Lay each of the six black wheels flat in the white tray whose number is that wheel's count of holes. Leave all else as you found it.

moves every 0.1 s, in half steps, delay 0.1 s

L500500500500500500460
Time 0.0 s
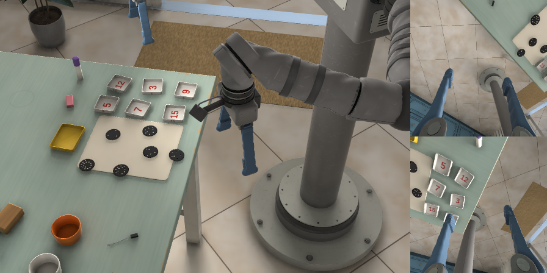C547 R444755590500600500463500593124e479700666 L508737456500600500463500593124e588693443

R503500515500502500500 L491510511499504503460
R508500538500508500500 L478528524499512506460
R517500573500512500500 L457554548497520509460
R524500602500516500500 L442576568496524512460
R529500623500516500500 L429590581496526512471
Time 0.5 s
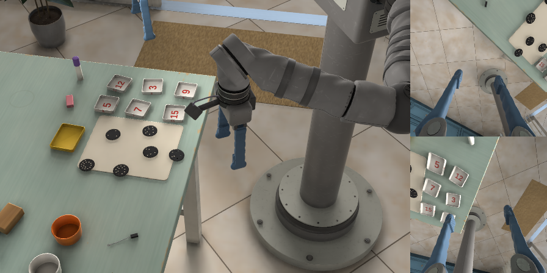C547 R447755600499600500468500595124e481699675 L503744462496600499471500596060e585697444

R533500632499518498500 L422596588497528514500
R531500633499518498500 L420600589498530516500
R530500629501518497500 L421600591497530517500
R528500614502516499500 L421600591499530517500
R523502595502514499500 L420600592499528517500
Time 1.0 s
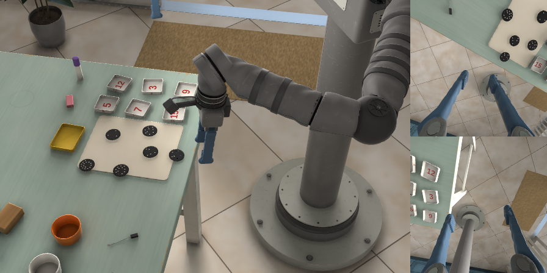C547 R453755626499600499480500598124e494698699 L487764480486599499491500600053e573712451

R517500565502510499500 L420598589499528517500e451584552
R510500537 L423594587499528517500e454582557
L431584577501526516500
L442568565504524514500
L461548545505518511500
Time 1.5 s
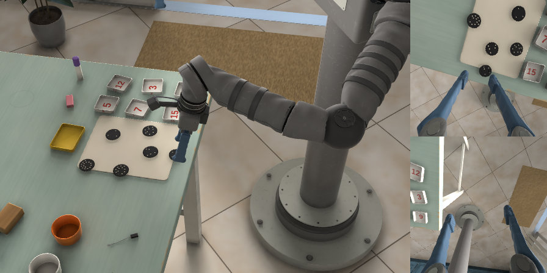C547 R455755634500600500484500599124e499697705 L472783497477597503510499599053e563727462

L478526524
hold
L497502502
hold
hold
L500514500
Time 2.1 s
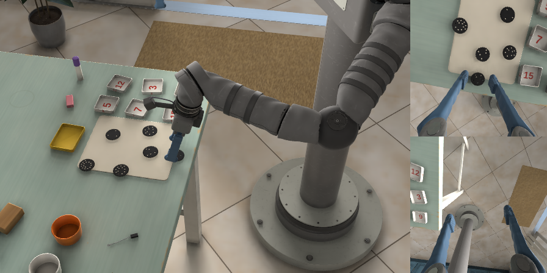C547 R455755634500600500484500599124e499697705 L469786500474596506515498599053e562730464

L500528500500498500500
L500532500
L499526498
L500516500
hold
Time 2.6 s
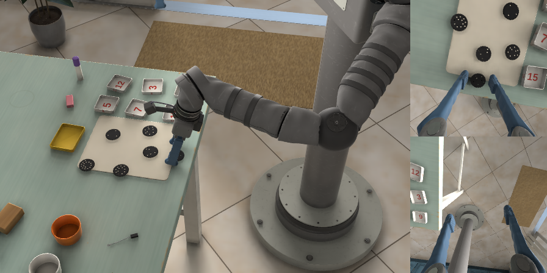C547 R455755634500600500484500599124e499697705 L469790500474596506514498599053e563732465

hold
L500504500500500500490
L500504500500500500490
L500504500500500500490
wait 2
L500504500500500500491
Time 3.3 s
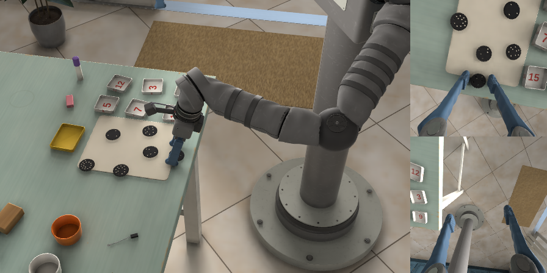C547 R455755634500600500484500599124e499697705 L469791500474596506514498599043e563732465

hold
hold
hold
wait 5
L500488500497500499500
L496472505496498501500
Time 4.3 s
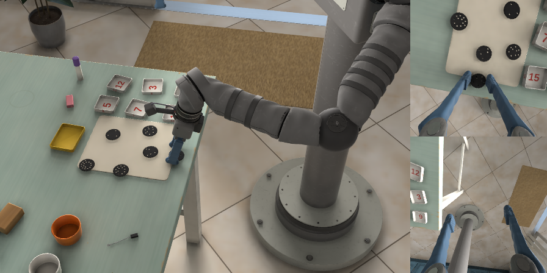C547 R455755634500600500484500599124e499697705 L469791500474596506514498599038e563732465

L481456529497488507500
L461452557498478511500
L440460590498466516500
L426468612499460517500
L417480625499456520500
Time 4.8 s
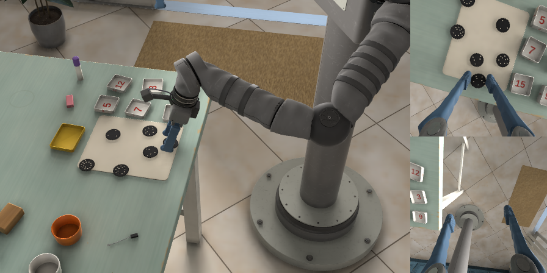C547 R455755634500600500484500599124e499697705 L462783510468595500501500600038e554730471

L415486629498456523500
L417496628496456522500
L420502621496456522500
L432510603494460521500
L446514582495466518500
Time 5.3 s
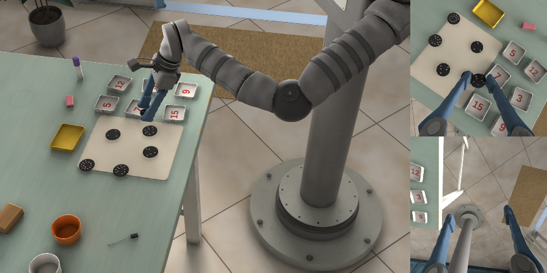C547 R455755634500600500484500599124e499697705 L445781535457589486470500595038e537731495

L468512550496478512500
hold
L496504508
hold
hold
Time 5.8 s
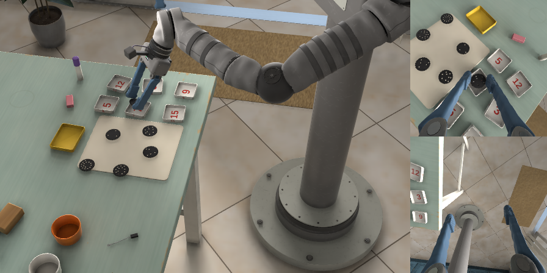C547 R455755634500600500484500599124e499697705 L440783543454586479458500591038e534731503

hold
L499512498500498500500
L497524499
L497528499498496501500
L500522500498498501500
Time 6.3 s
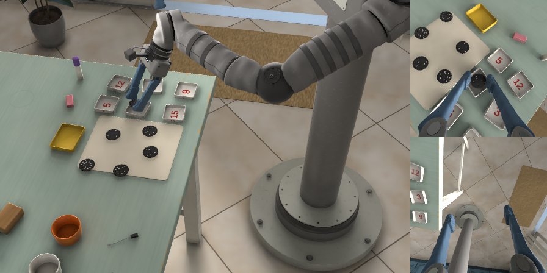C547 R455755634500600500484500599124e499697705 L439786543454586478457500590038e534732504

L500514500
hold
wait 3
L500500500500500500510
L500500500500500500506
hold
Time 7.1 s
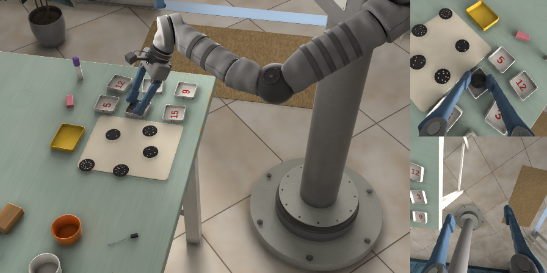C547 R455755634500600500484500599124e499697705 L439788543454586478457500590038e534733505

hold
hold
hold
hold
hold
L500486500
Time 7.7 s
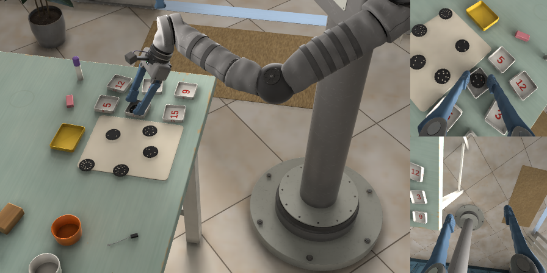C547 R455755634500600500484500599124e499697705 L439788543454586478457500590044e534733505

L502474496501500497509
L513464472506500487500
L526466445512500475500
L538482412519498463500
R500500500 L547500397522498457500
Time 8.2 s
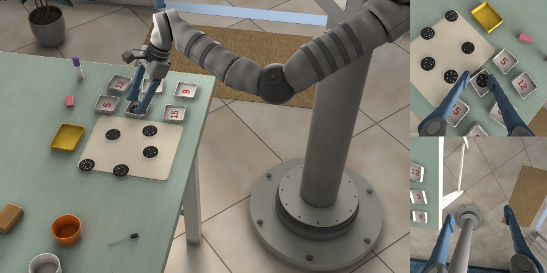C547 R455755634500600500484500599124e499697705 L443782536463591482457500590053e534730500

L544518403521500455500
L536524423518500462500
L522518454514500474500
hold
hold
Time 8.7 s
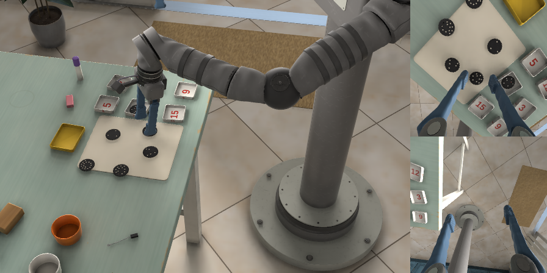C547 R455755634500600500484500599124e499697705 L449786522486599494457500590053e536728495

L502502499
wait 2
L500514500
L500526500
L500532500
L500526500
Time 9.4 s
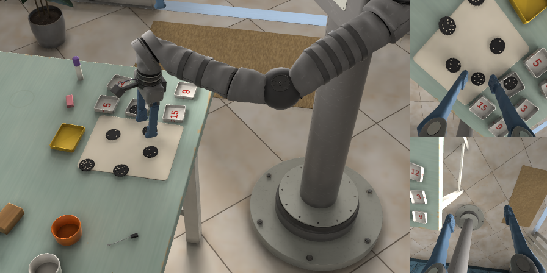C547 R455755634500600500484500599124e499697705 L449788522487599494456500590053e536729495

L500516500
L500508500
L500504500500498500490
L500504500500498500490
L500504500500500500490
hold
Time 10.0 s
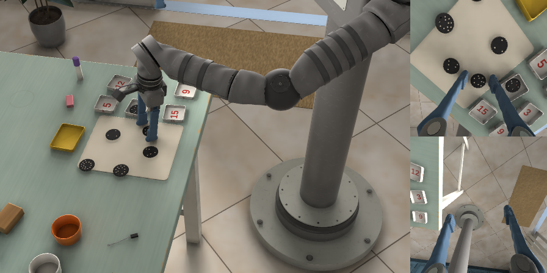C547 R455755634500600500484500599124e499697705 L449790521487599494456500590050e536730496

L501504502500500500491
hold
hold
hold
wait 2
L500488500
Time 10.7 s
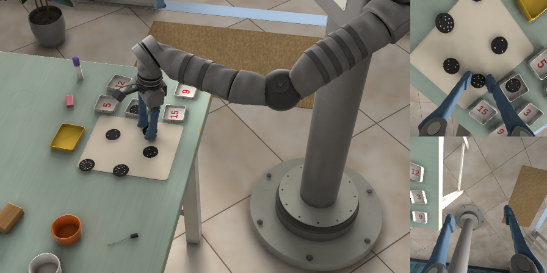C547 R455755634500600500484500599124e499697705 L449790521486599494456500590036e536730495

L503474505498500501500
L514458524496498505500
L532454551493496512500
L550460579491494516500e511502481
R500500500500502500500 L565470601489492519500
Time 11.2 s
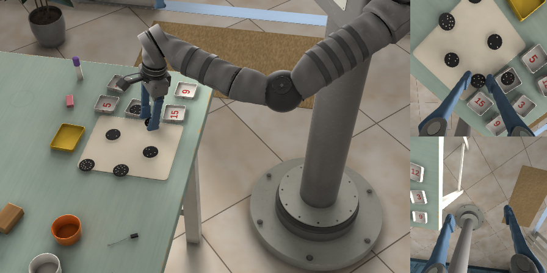C547 R455755634500600500484500599124e499697705 L453783528481598490454500589037e537729493

L572482611489492519500
L576490618489492519500
L575500616489492519500
L570506609489492519500
L559512593491492518500
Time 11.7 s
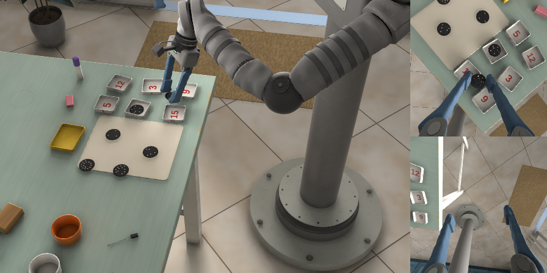C547 R455755634500600500485500599124e499697705 L468782551468593481449500586036e537732496

L546514573491494516500
L529512548
L514506524496498505500
hold
L501502502
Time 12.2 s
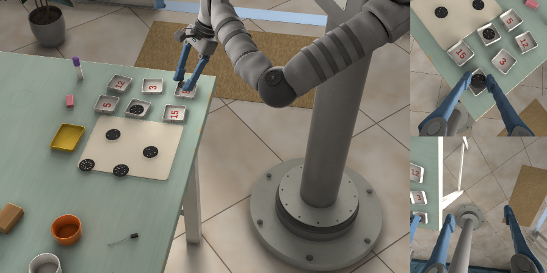C547 R455755634500600500485500599124e499697705 L474783561462589476447500585036e535733502

hold
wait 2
L500512500502498496500
L502524499506496494500
L500528500
L502522499
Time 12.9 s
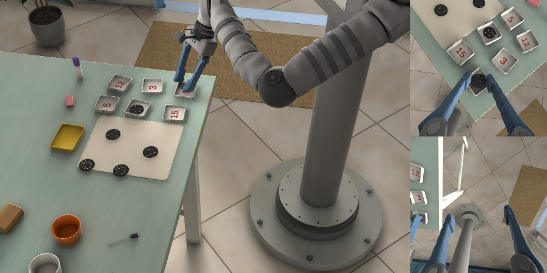C547 R455755634500600500485500599124e499697705 L474786561464590477446500584036e536734502

L500514500
L500506500
hold
hold
L500500500500500500508
hold
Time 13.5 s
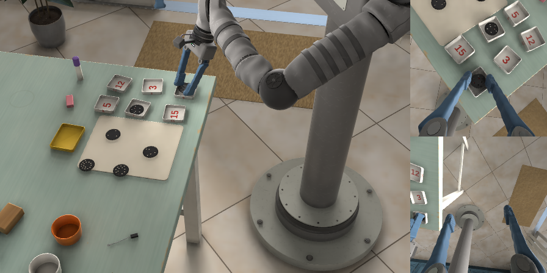C547 R455755634500600500485500599124e499697705 L474788561465591477445500584036e536735502

hold
hold
hold
hold
L500486500
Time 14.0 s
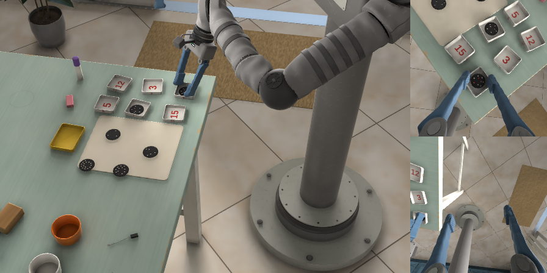C547 R455755634500600500485500599124e499697705 L474788561465591477445500584044e536735502

L498472494499500498508
L487462470502502496500
L475464437504504492500
L461472401507504488500e521486438
L452480378509504484500
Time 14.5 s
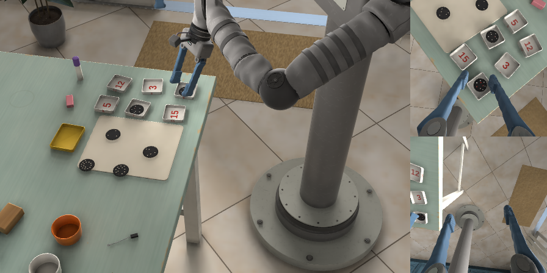C547 R455755634500600500485500599124e499697705 L471782553467592479447500585052e537732496

L446492365509506484500
L445500359511506483500
L443506357510506486500
L445510359510506486500
L445514364509506484500
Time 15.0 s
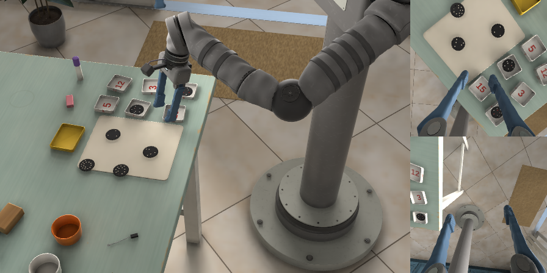C547 R455755634500600500485500599124e499697705 L460782524478597487450500587052e542729485

L450518370509504484500
L458520391508504487500
L468520416506504491500
L479514447
L489508473501502497500
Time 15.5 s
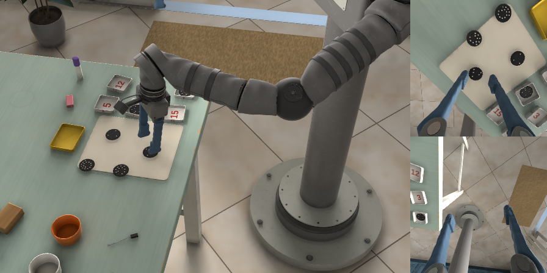C547 R455755634500600500485500599124e499697705 L452785503487599493453500588052e541726485

hold
hold
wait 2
L498516501
L498528501
L498534501
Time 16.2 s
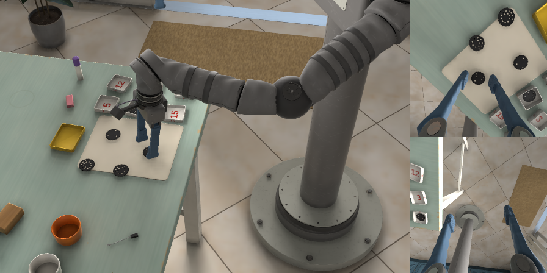C547 R455755634500600500485500599124e499697705 L451787502487599493453500588052e540727486

L498526501498500501500
hold
L500508500
hold
L500506500500500500482
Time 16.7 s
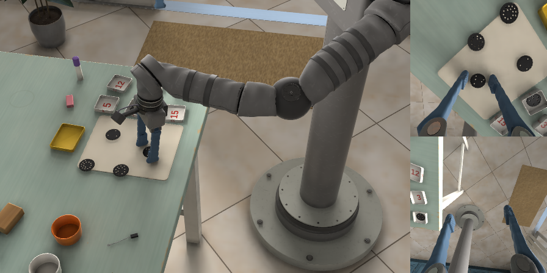C547 R455755634500600500485500599124e499697705 L451790502487599493453500588052e540728486

hold
hold
hold
hold
hold
hold
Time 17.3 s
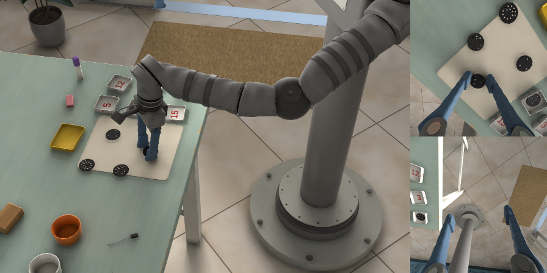C547 R455755635500600500485500599124e499697705 L451790502487599493453500588037e540728487

hold
L501490497
L498474501
L484460523497498507500
L464454550493498514500
L444460578489498519500
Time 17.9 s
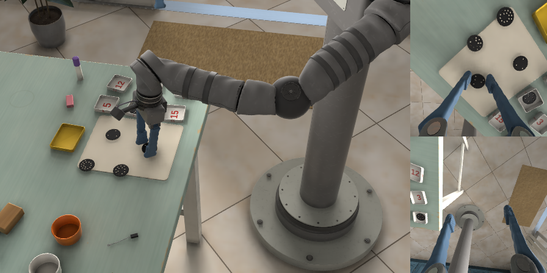C547 R455755634500600500485500599124e499697705 L449786505484598492452500588037e539727487

L431468594485496524500
L423476609486496526500
L418484612484496527500
L418488615486496529500
L418494615484496530500
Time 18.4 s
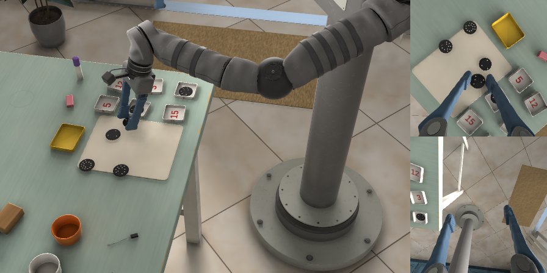C547 R455755634500600500485500599124e499697705 L433781526469593481450501587037e530724504

L420500611484498530500
L426504605484498527500
L435510589485498524500
L448512570488498522500
L467510544491498516500
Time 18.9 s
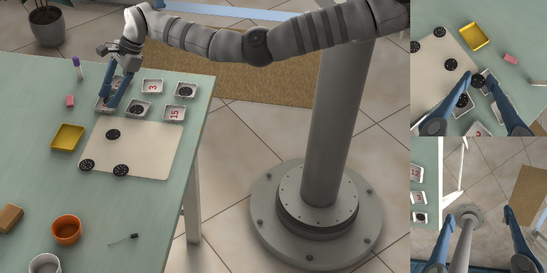C547 R455755634500600500485500599124e499697705 L419782546454584471448501585037e525721530

hold
hold
hold
hold
hold
L500512500499500503500
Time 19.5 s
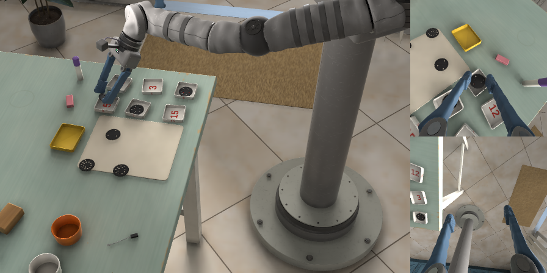C547 R455755634500600500485500599124e499697705 L417783549451581469447500585037e524720534

L498524501499498503500
L498528501499498503500
L498522501
hold
hold
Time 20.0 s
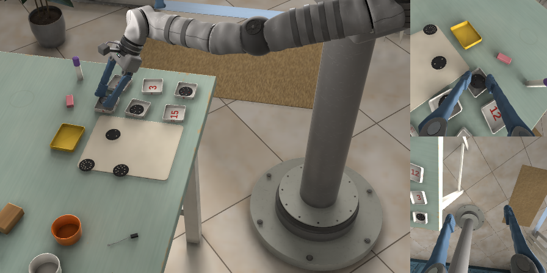C547 R455755634500600500485500599124e499697705 L417787549450581468447500585037e525722536

hold
hold
L500500500500500500507
hold
hold
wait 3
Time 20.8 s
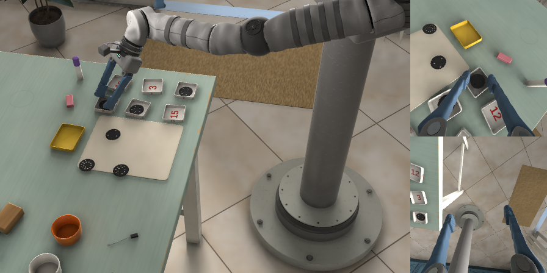C547 R455755634500600500485500599124e499697705 L417787549450580468447500585044e525722536

hold
hold
L500486500
L499474496500502500481
L499462474502510496500e496490443
L502462446504518492500e499490409
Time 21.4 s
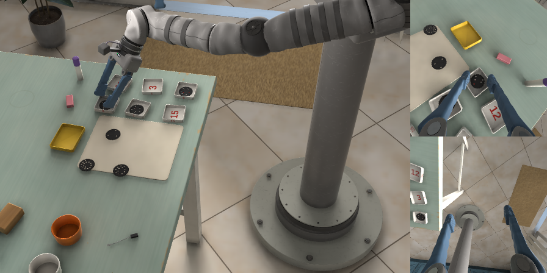C547 R455755634500600500485500599124e499697705 L417785549450580469447500585044e525721533

L504474413506526487500
L506492393509532484500
L507510385508536483500
L506520386508536483500
L506528405506534484500
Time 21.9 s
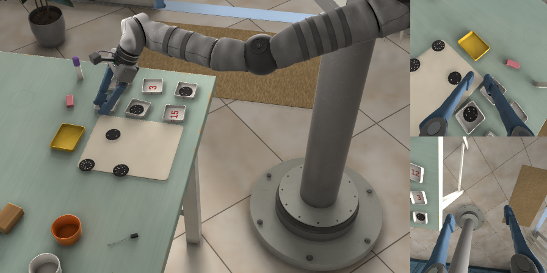C547 R455755634500600500485500599124e499697705 L417782530453586482465500594025e527721512

L503528426504528488500
L503522455502518492500
hold
hold
hold
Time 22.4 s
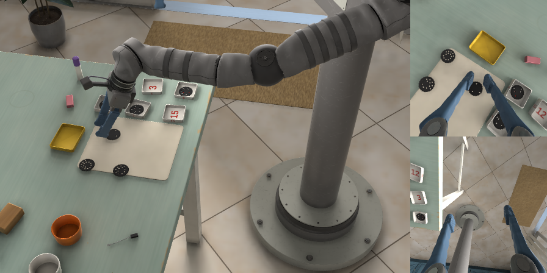C547 R455755634500600500485500599124e499697705 L418786519457590491480500598025e528721508

hold
L499512498
L497522499
L498528501
L501526502502500499500
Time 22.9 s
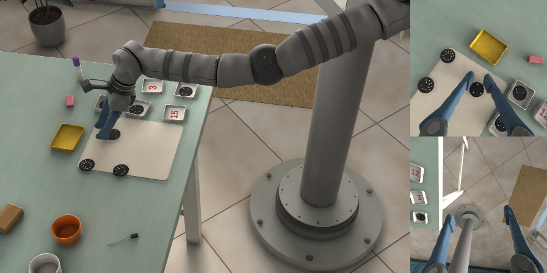C547 R455755634500600500485500599124e499697705 L418789518457590491480500598025e528722509

L514516503502500492500
L528510506504500485500
L543508507504500478500
L553508511505500475528
L542498508503500479500
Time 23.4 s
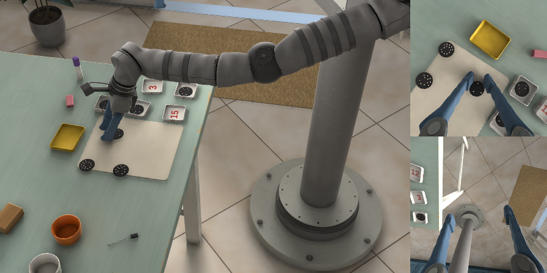C547 R455755634500600500485500599124e499697705 L423790520466594493480500598025e528722510

L528488506502500484500
L527484504503494483500
L532488505506490479500
L529496504505490482500
hold
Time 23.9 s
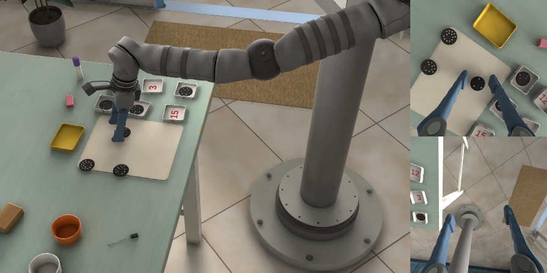C547 R455755634500600500485500599124e499697705 L430789521478597495476500597053e526719512

hold
L502498499501498497500
hold
hold
hold
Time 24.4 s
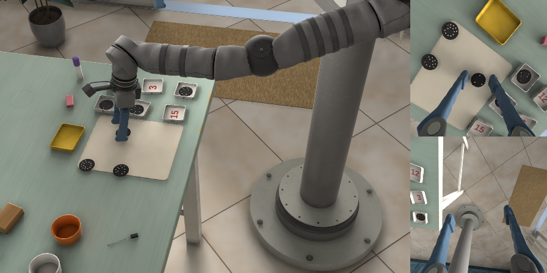C547 R455755634500600500485500599124e499697705 L431788521481598495474500597053e526718513

hold
L498504501500508500500
L497508502500514500500
L497512502500514500500
L497514502
L498512501
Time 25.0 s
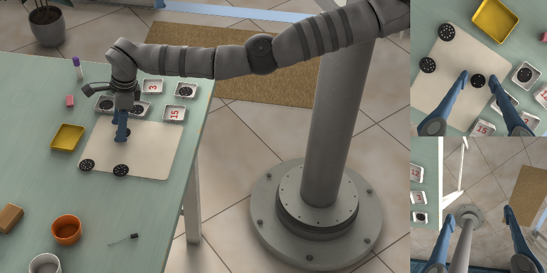C547 R455755634500600500485500599124e499697705 L430790521481598496481500598053e525718515

hold
hold
L499504498500500500490
L499504498500500500490
L499504498500500500490
hold
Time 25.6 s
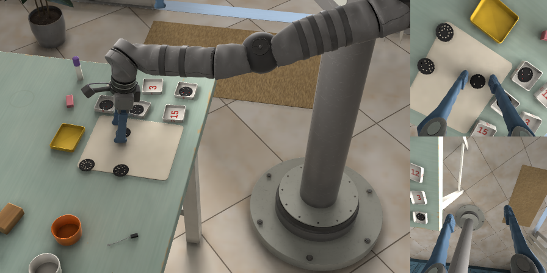C547 R455755634500600500485500599124e499697705 L430790521481598496481500598043e525718516

L502504499500500500491
hold
hold
hold
L502488499
L502472503501498502500
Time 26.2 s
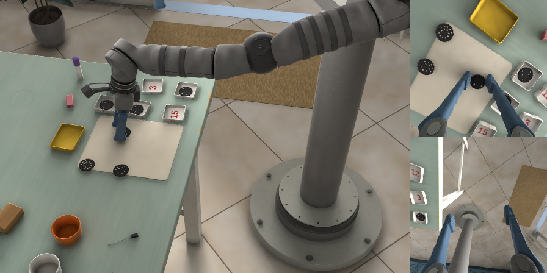C547 R455755634500600500485500599124e499697705 L430790521481598496481500598037e525718515

L512456528499488506500e512508453
L524452558498478511500e519520446
L540462593496468515500e521530455
L552472614495460518500
L558484630492458517500
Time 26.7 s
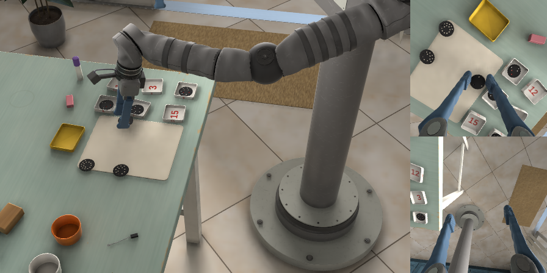C547 R455755634500600500485500599124e499697705 L434782531475596492469500595037e529722506

L559492636492456517500
L558500634491456518500
L555506626489456517500
L548510608488460515500
L535514585490466514500
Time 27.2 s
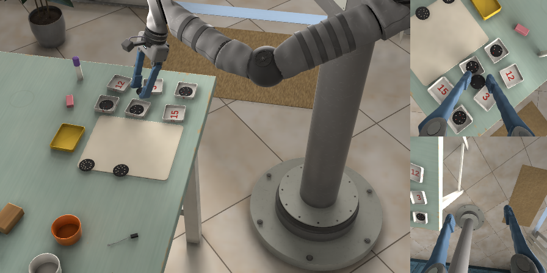C547 R455755634500600500485500599124e499697705 L446782557468592477442500581037e528727518

L523512552494478509500
L512506526498488504500
hold
hold
hold
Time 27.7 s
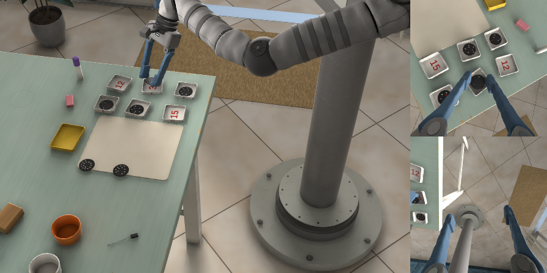C547 R455755634500600500485500599124e499697705 L449783566467589469432500573037e528729524

hold
L498514501498500501500
L497524502
L498528504
L498522501
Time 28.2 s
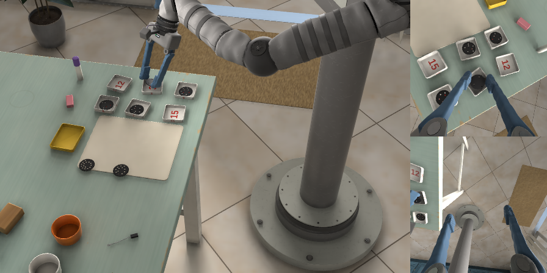C547 R455755634500600500485500599124e499697705 L449786566467589469432500573037e528729526

L500514500
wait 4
L500500500500500500507
hold
hold
hold
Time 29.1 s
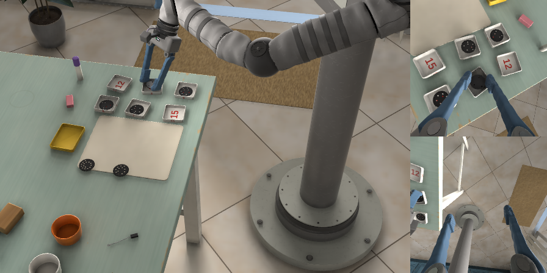C547 R455755634500600500485500599124e499697705 L449788566466589469432500573037e528730526

hold
hold
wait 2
L500486500
L498472494500500500481
L490464463500504500500e496480462
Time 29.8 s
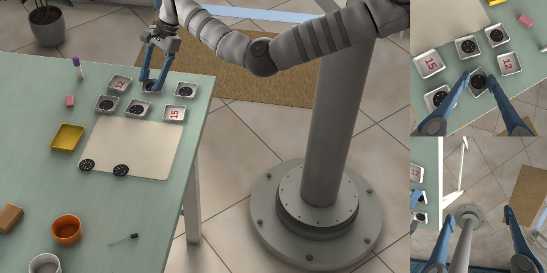C547 R455755634500600500485500599124e499697705 L449787566466589469432500573044e528730525

L479466425502510499500
L467474382502516496500
L461482358504518495500
L458490343504520495500
L456498337504520495500
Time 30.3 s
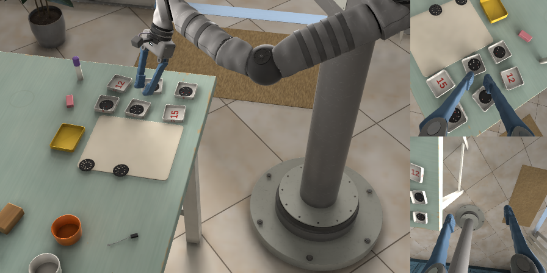C547 R455755634500600500485500599124e499697705 L444781547466590473438500579025e530727508

L455504335504520495500
L455508335504520495500
L456510337504520495500
L456512337504520495500
L457516341502520496500
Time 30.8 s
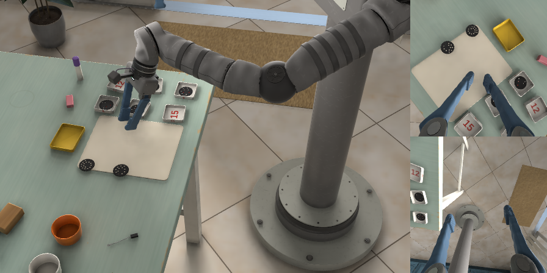C547 R455755634500600500485500599124e499697705 L435782514466592480450500587025e534724494

L461520351503520498500
L466520374510518501500
L472520401515516504500
L482514437513510506500
hold
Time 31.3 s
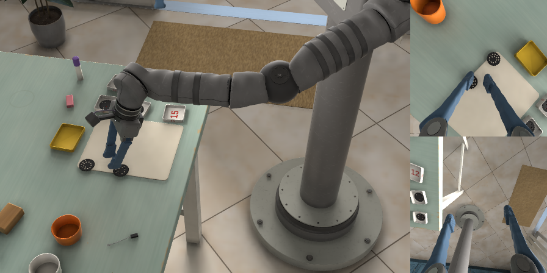C547 R455755634500600500485500599124e499697705 L428786487465593491461495592025e534720493

hold
hold
L500502500
hold
L500506500
L500516500
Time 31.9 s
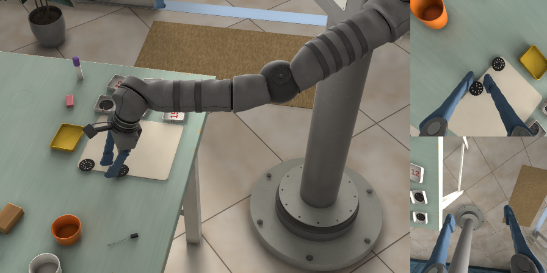C547 R455755634500600500485500599124e499697705 L427787485464593493463492592025e534720492

L499524503
L499526503
L508520504499500496500
L522512507499500488500
L528508510497500485500
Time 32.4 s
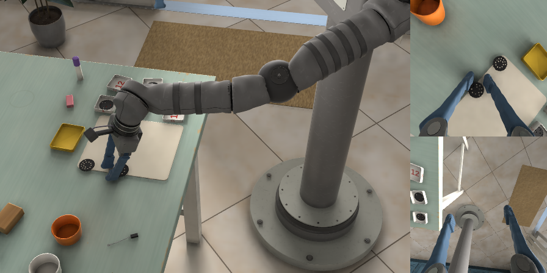C547 R455755634500600500485500599124e499697705 L427790485465593493463493592025e533721494

L528506510492500484500
L522500507491502487528
L515490504
L516484506499500488500
L524484511505496482500
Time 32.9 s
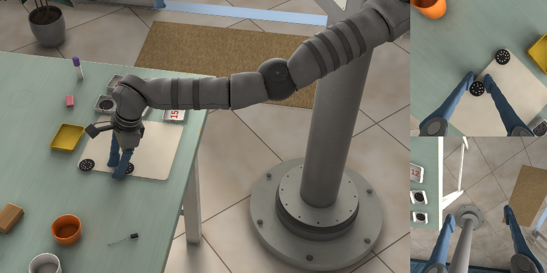C547 R455755634500600500485500599124e499697705 L432790486473596490463499593043e533721495

L527490511507494481500
L522496507
hold
hold
L501500502
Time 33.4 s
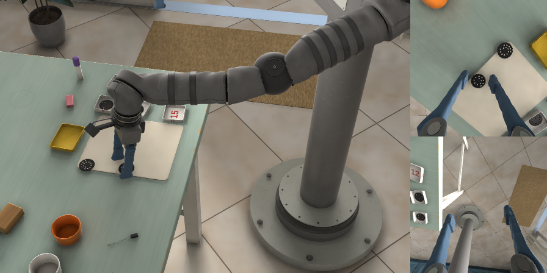C547 R455755634500600500485500599124e499697705 L436788488481598492460500592053e531718497

hold
hold
L498504501502502499500
L498508504
L498512504500502500500
L500514500
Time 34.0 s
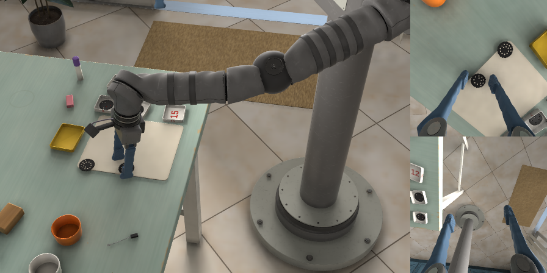C547 R455755634500600500485500599124e499697705 L435789488482598493461499592053e530718499

L502512499
hold
L500504500
L500504500500500500482
hold
hold
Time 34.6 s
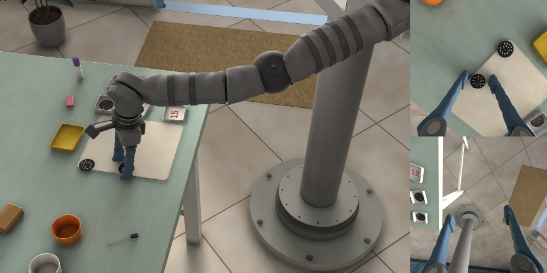C547 R455755634500600500485500599124e499697705 L435790488481598493461500592053e530719499

hold
hold
hold
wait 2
L500488500
L499472506e499486488
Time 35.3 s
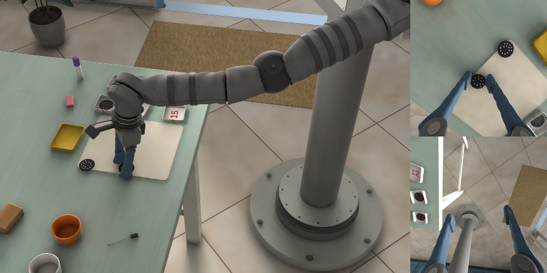C547 R455755634500600500485500599124e499697705 L435790488482598492461500592037e530719499

L493460536498500504500
L489458574497500507500
L484466616495502511500
L480472643494502513500
L478480659494500513500
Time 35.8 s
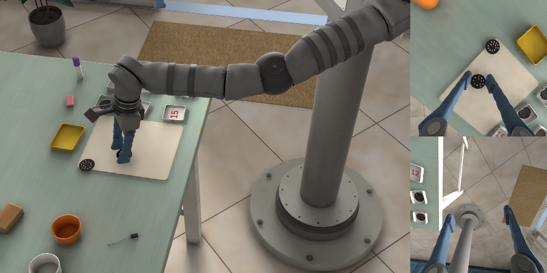C547 R455755634500600500485500599124e499697705 L433783501477597490461500592037e531719498

L477486664496500515500e479506559
L477490664496500515500e477502570
L476494665494502516500e476500583
L476498665494502516500e476498598
L476502665494502516500
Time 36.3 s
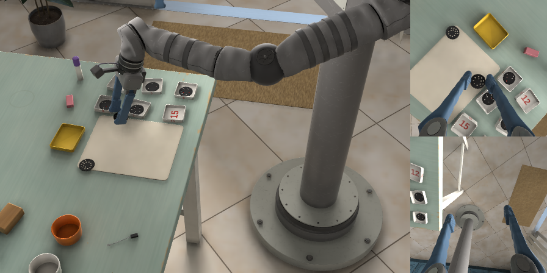C547 R455755634500600500485500599124e499697705 L428781534467594486462500592037e526720513

L479504660494500516500
L479506653496500515500
L483510629496500515500
L487512603496500512500
L492510563497500509500
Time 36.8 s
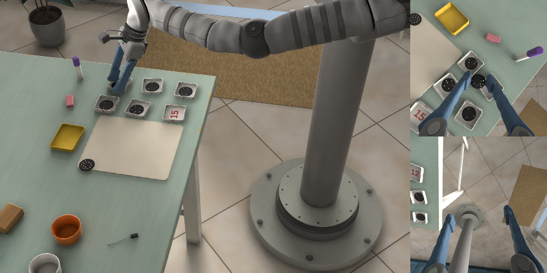C547 R455755634500600500485500599124e499697705 L424782565458589483462500592037e524719537

hold
L498502511
hold
hold
hold
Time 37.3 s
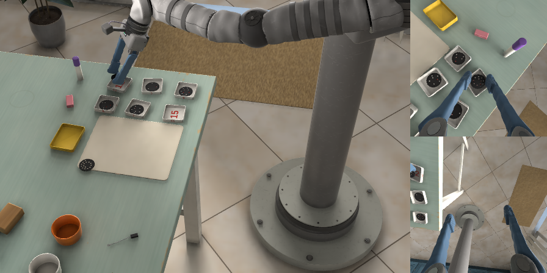C547 R455755634500600500485500599124e499697705 L423783571455588482462500592037e524719541

L500512500498500501500
L500524500499498503500
L501528502
L500522500
L500512500498500501500
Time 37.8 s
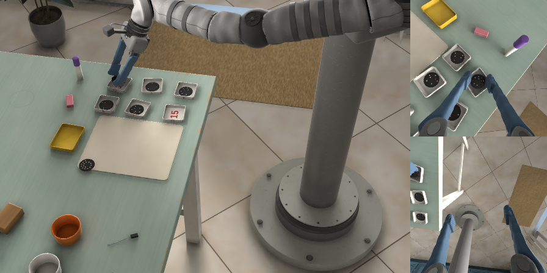C547 R455755634500600500485500599124e499697705 L423786571455587481461500592037e525720542

L500506500
hold
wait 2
L500500500500500500507
hold
hold
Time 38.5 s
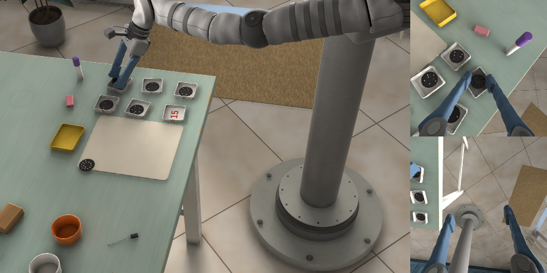C547 R455755634500600500485500599124e499697705 L423788571454587480461500592037e525721542

hold
hold
hold
hold
hold
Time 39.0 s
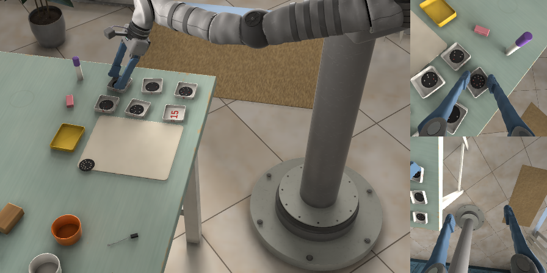C547 R455755634500600500485500599124e499697705 L423788571454587481461500592044e525721542

L500486500
L498472494500500500481
L490462463499500503500
L482462426497502507500e493492421
L472466386495502511500
L466474362496504512500
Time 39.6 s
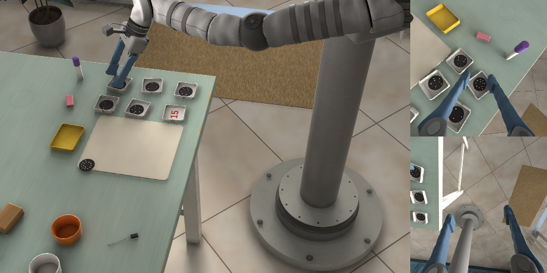C547 R455755634500600500485500599124e499697705 L422782564452586480462500592030e524719532

L463480347496504515500
L461486341496504515500
L462490338496504515500
L460494339494504513500e519496413
L460498339494504513500e518494423
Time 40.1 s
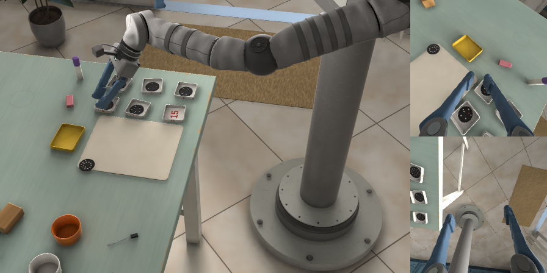C547 R455755634500600500485500599124e499697705 L414778533444580479464500593025e527720511

L460500339494504516500e517494436
L462504342494504516500
L466508352497504517500
L471512373504504517500
L476514398511502517500
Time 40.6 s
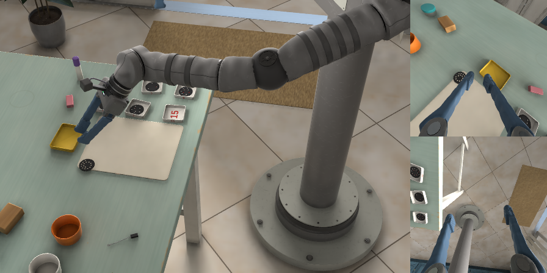C547 R455755634500600500485500599124e499697705 L406779501435573478467499594025e530720500

L484510436
L492506467506500508500
hold
hold
hold
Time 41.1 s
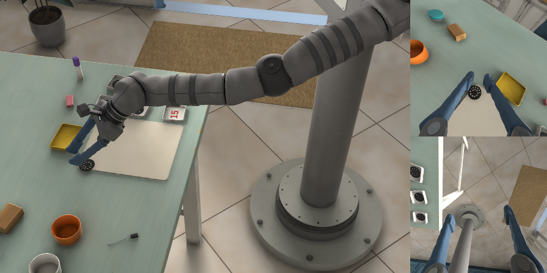C547 R455755634500600500485500599124e499697705 L404780490431570482468493594025e531721498

hold
L499522503
L499542503
L499550503
L500542500
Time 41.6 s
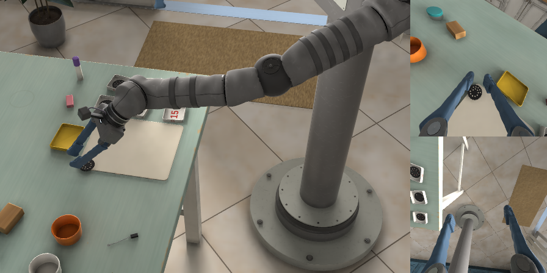C547 R455755634500600500485500599124e499697705 L404785491430569482468493594025e531723501

L500532500
L501524502
L512514504499500491500
L523508509497500485500
L529508512494500480500
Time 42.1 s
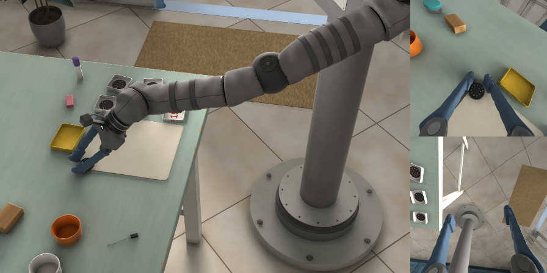C547 R455755634500600500485500599124e499697705 L405789491433571481467494594025e530724504

L531508511492502481500
L539508512497502478500
L552510516503500472500
L563510518508500466500e502486482
L568512522512500461500
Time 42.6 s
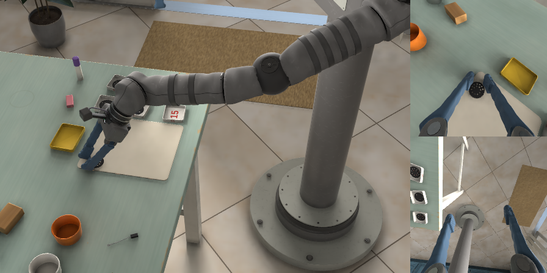C547 R455755634500600500485500599124e499697705 L413789494445581481467500594025e531722501

L568510522512500461500
L569510524513500462500
L569510524512502463500
L563508523512502468528
L546498515508500476500
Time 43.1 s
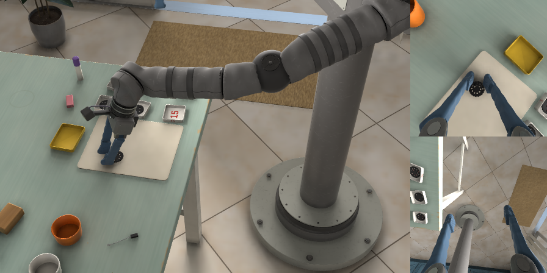C547 R455755634500600500485500599124e499697705 L425790498466594489468500595025e530719500

L531488511506502484500
L528486510503508483500
L531488511506514479500
L527496508505512482500
L516498506504508488500
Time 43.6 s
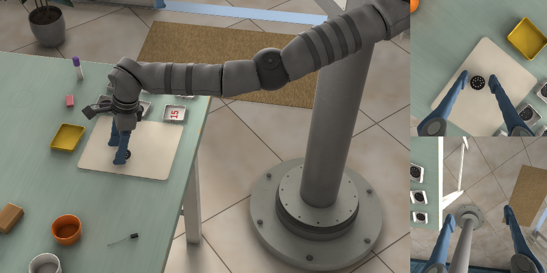C547 R455755634500600500485500599124e499697705 L432788500478597494473500596053e529717501

hold
hold
hold
hold
L497504499500488500500
L496508498500478500500
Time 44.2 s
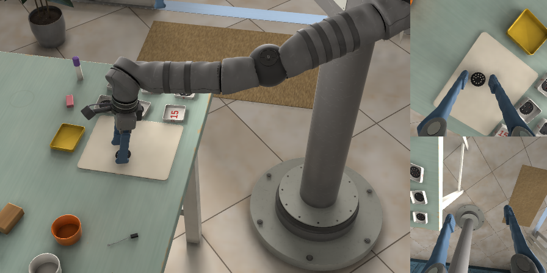C547 R455755634500600500485500599124e499697705 L433788501481598495474500597053e528717503

L496512498500480500500
L496514498
L498512497
L500508500500498500500
L500504500
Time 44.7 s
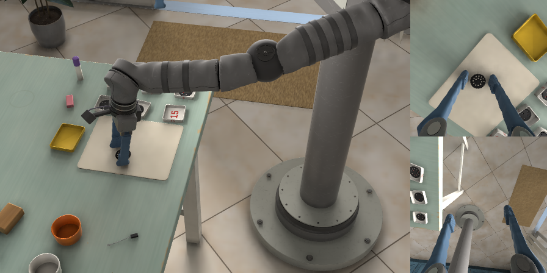C547 R455755634500600500485500599124e499697705 L432790500482598493465500594053e527716506

L500504500500500500490
L500504500500500500490
L500504500500500500490
hold
hold
L500504500500500500492
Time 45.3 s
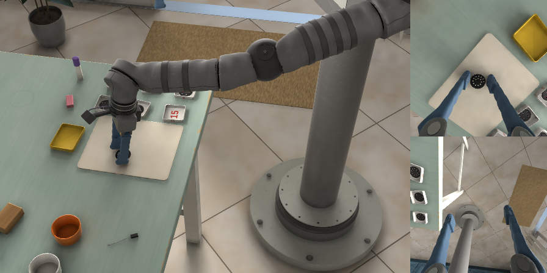C547 R455755634500600500485500599124e499697705 L432790500482598493464500593043e527716506

hold
hold
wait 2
L500488500
L502474503
L513462516498496504500
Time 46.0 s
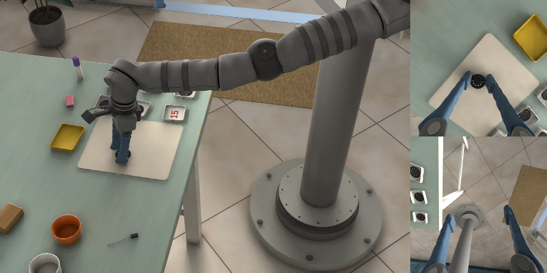C547 R455755634500600500485500599124e499697705 L432789500482598493464500593036e527716505

L528460532496492508500e537518418
L545466547495488511500
L566472567494484513500
L584478586494482516500
L596486602492480517500
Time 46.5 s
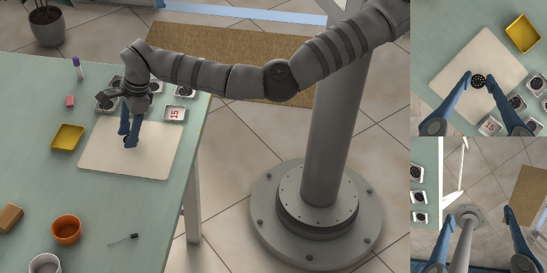C547 R455755634500600500485500599124e499697705 L441782511474596487457500590036e536721489

L603492607491478518500
L603500607491478518500
L596506602491478518500
L582512587491480516500
L565516569492482513500
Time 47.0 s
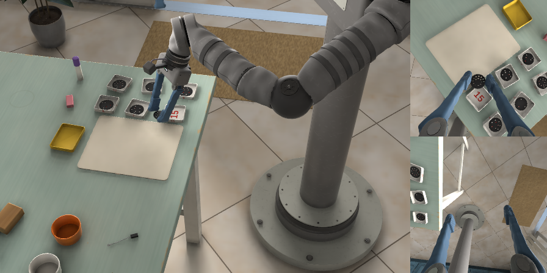C547 R455755634500600500485500599124e499697705 L461782531464590476444499583036e540726485

L542512544493488507500
hold
hold
hold
hold
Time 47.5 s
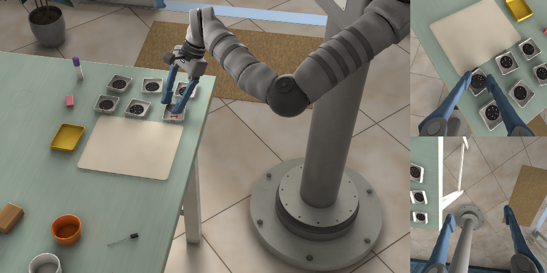C547 R455755634500600500485500599124e499697705 L466783537463588471439500580036e539727488

L500514500502498496500
L501526502504496495500
L501530502
L501522502
L500514500
hold
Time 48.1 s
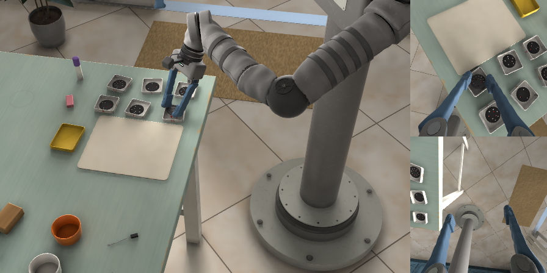C547 R455755634500600500485500599124e499697705 L466787537465589472438500578036e539729489

hold
hold
hold
L500500500500500500508
hold
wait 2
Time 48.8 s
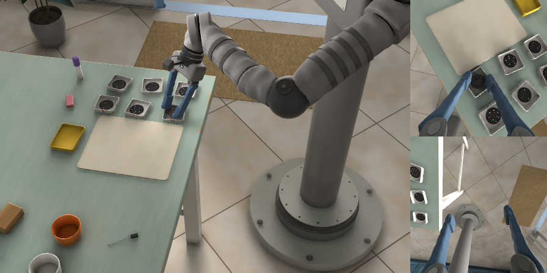C547 R455755634500600500485500599124e499697705 L466788537465589472438500579044e540729489

hold
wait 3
L500482500
L503462501502500499540
L513440501507500493540
L526426499513500484540
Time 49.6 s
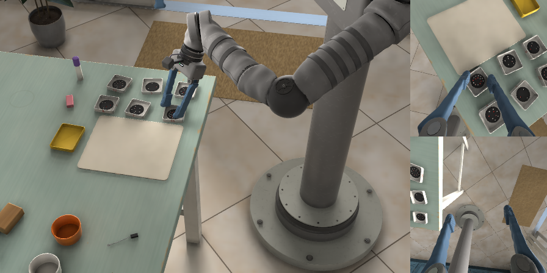C547 R455755634500600500485500599124e499697705 L467784537465590473438500579044e539727488

L544410497518500476540
L557404498522500471540
L558412500522500471540
L550430500519500475540
L533458499512500482500
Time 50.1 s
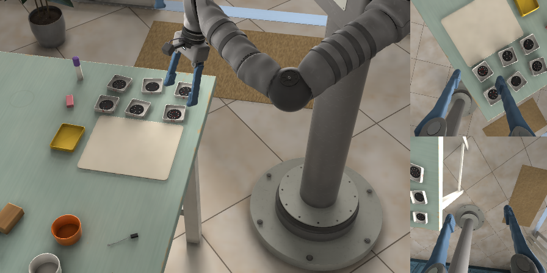C547 R455755634500600500485500599124e499697705 L476767537480597485438499579113e539713480

L519480499
hold
hold
hold
L500500500
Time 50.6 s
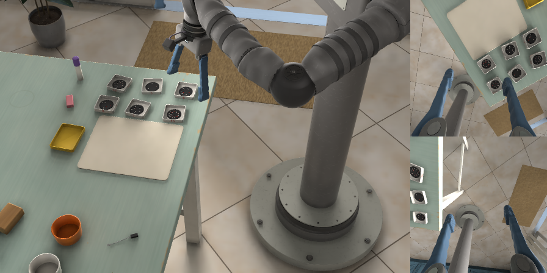C547 R455755634500600500485500599124e499697705 L479763537485598489438500579124e539711479

hold
hold
hold
hold
hold
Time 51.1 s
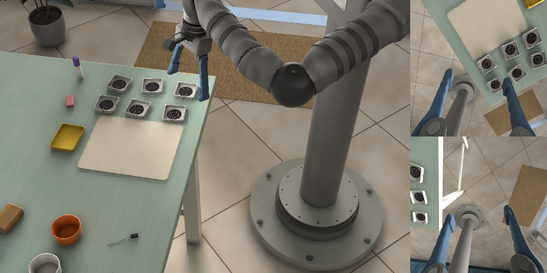C547 R455755634500600500485500599124e499697705 L479763537485598489438500579124e539711479

hold
hold
hold
hold
hold
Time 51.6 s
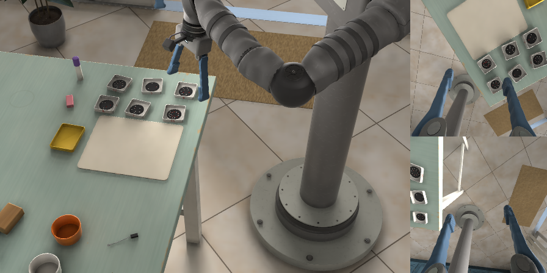C547 R455755634500600500485500599124e499697705 L479763537485598489438500579124e539711479

done
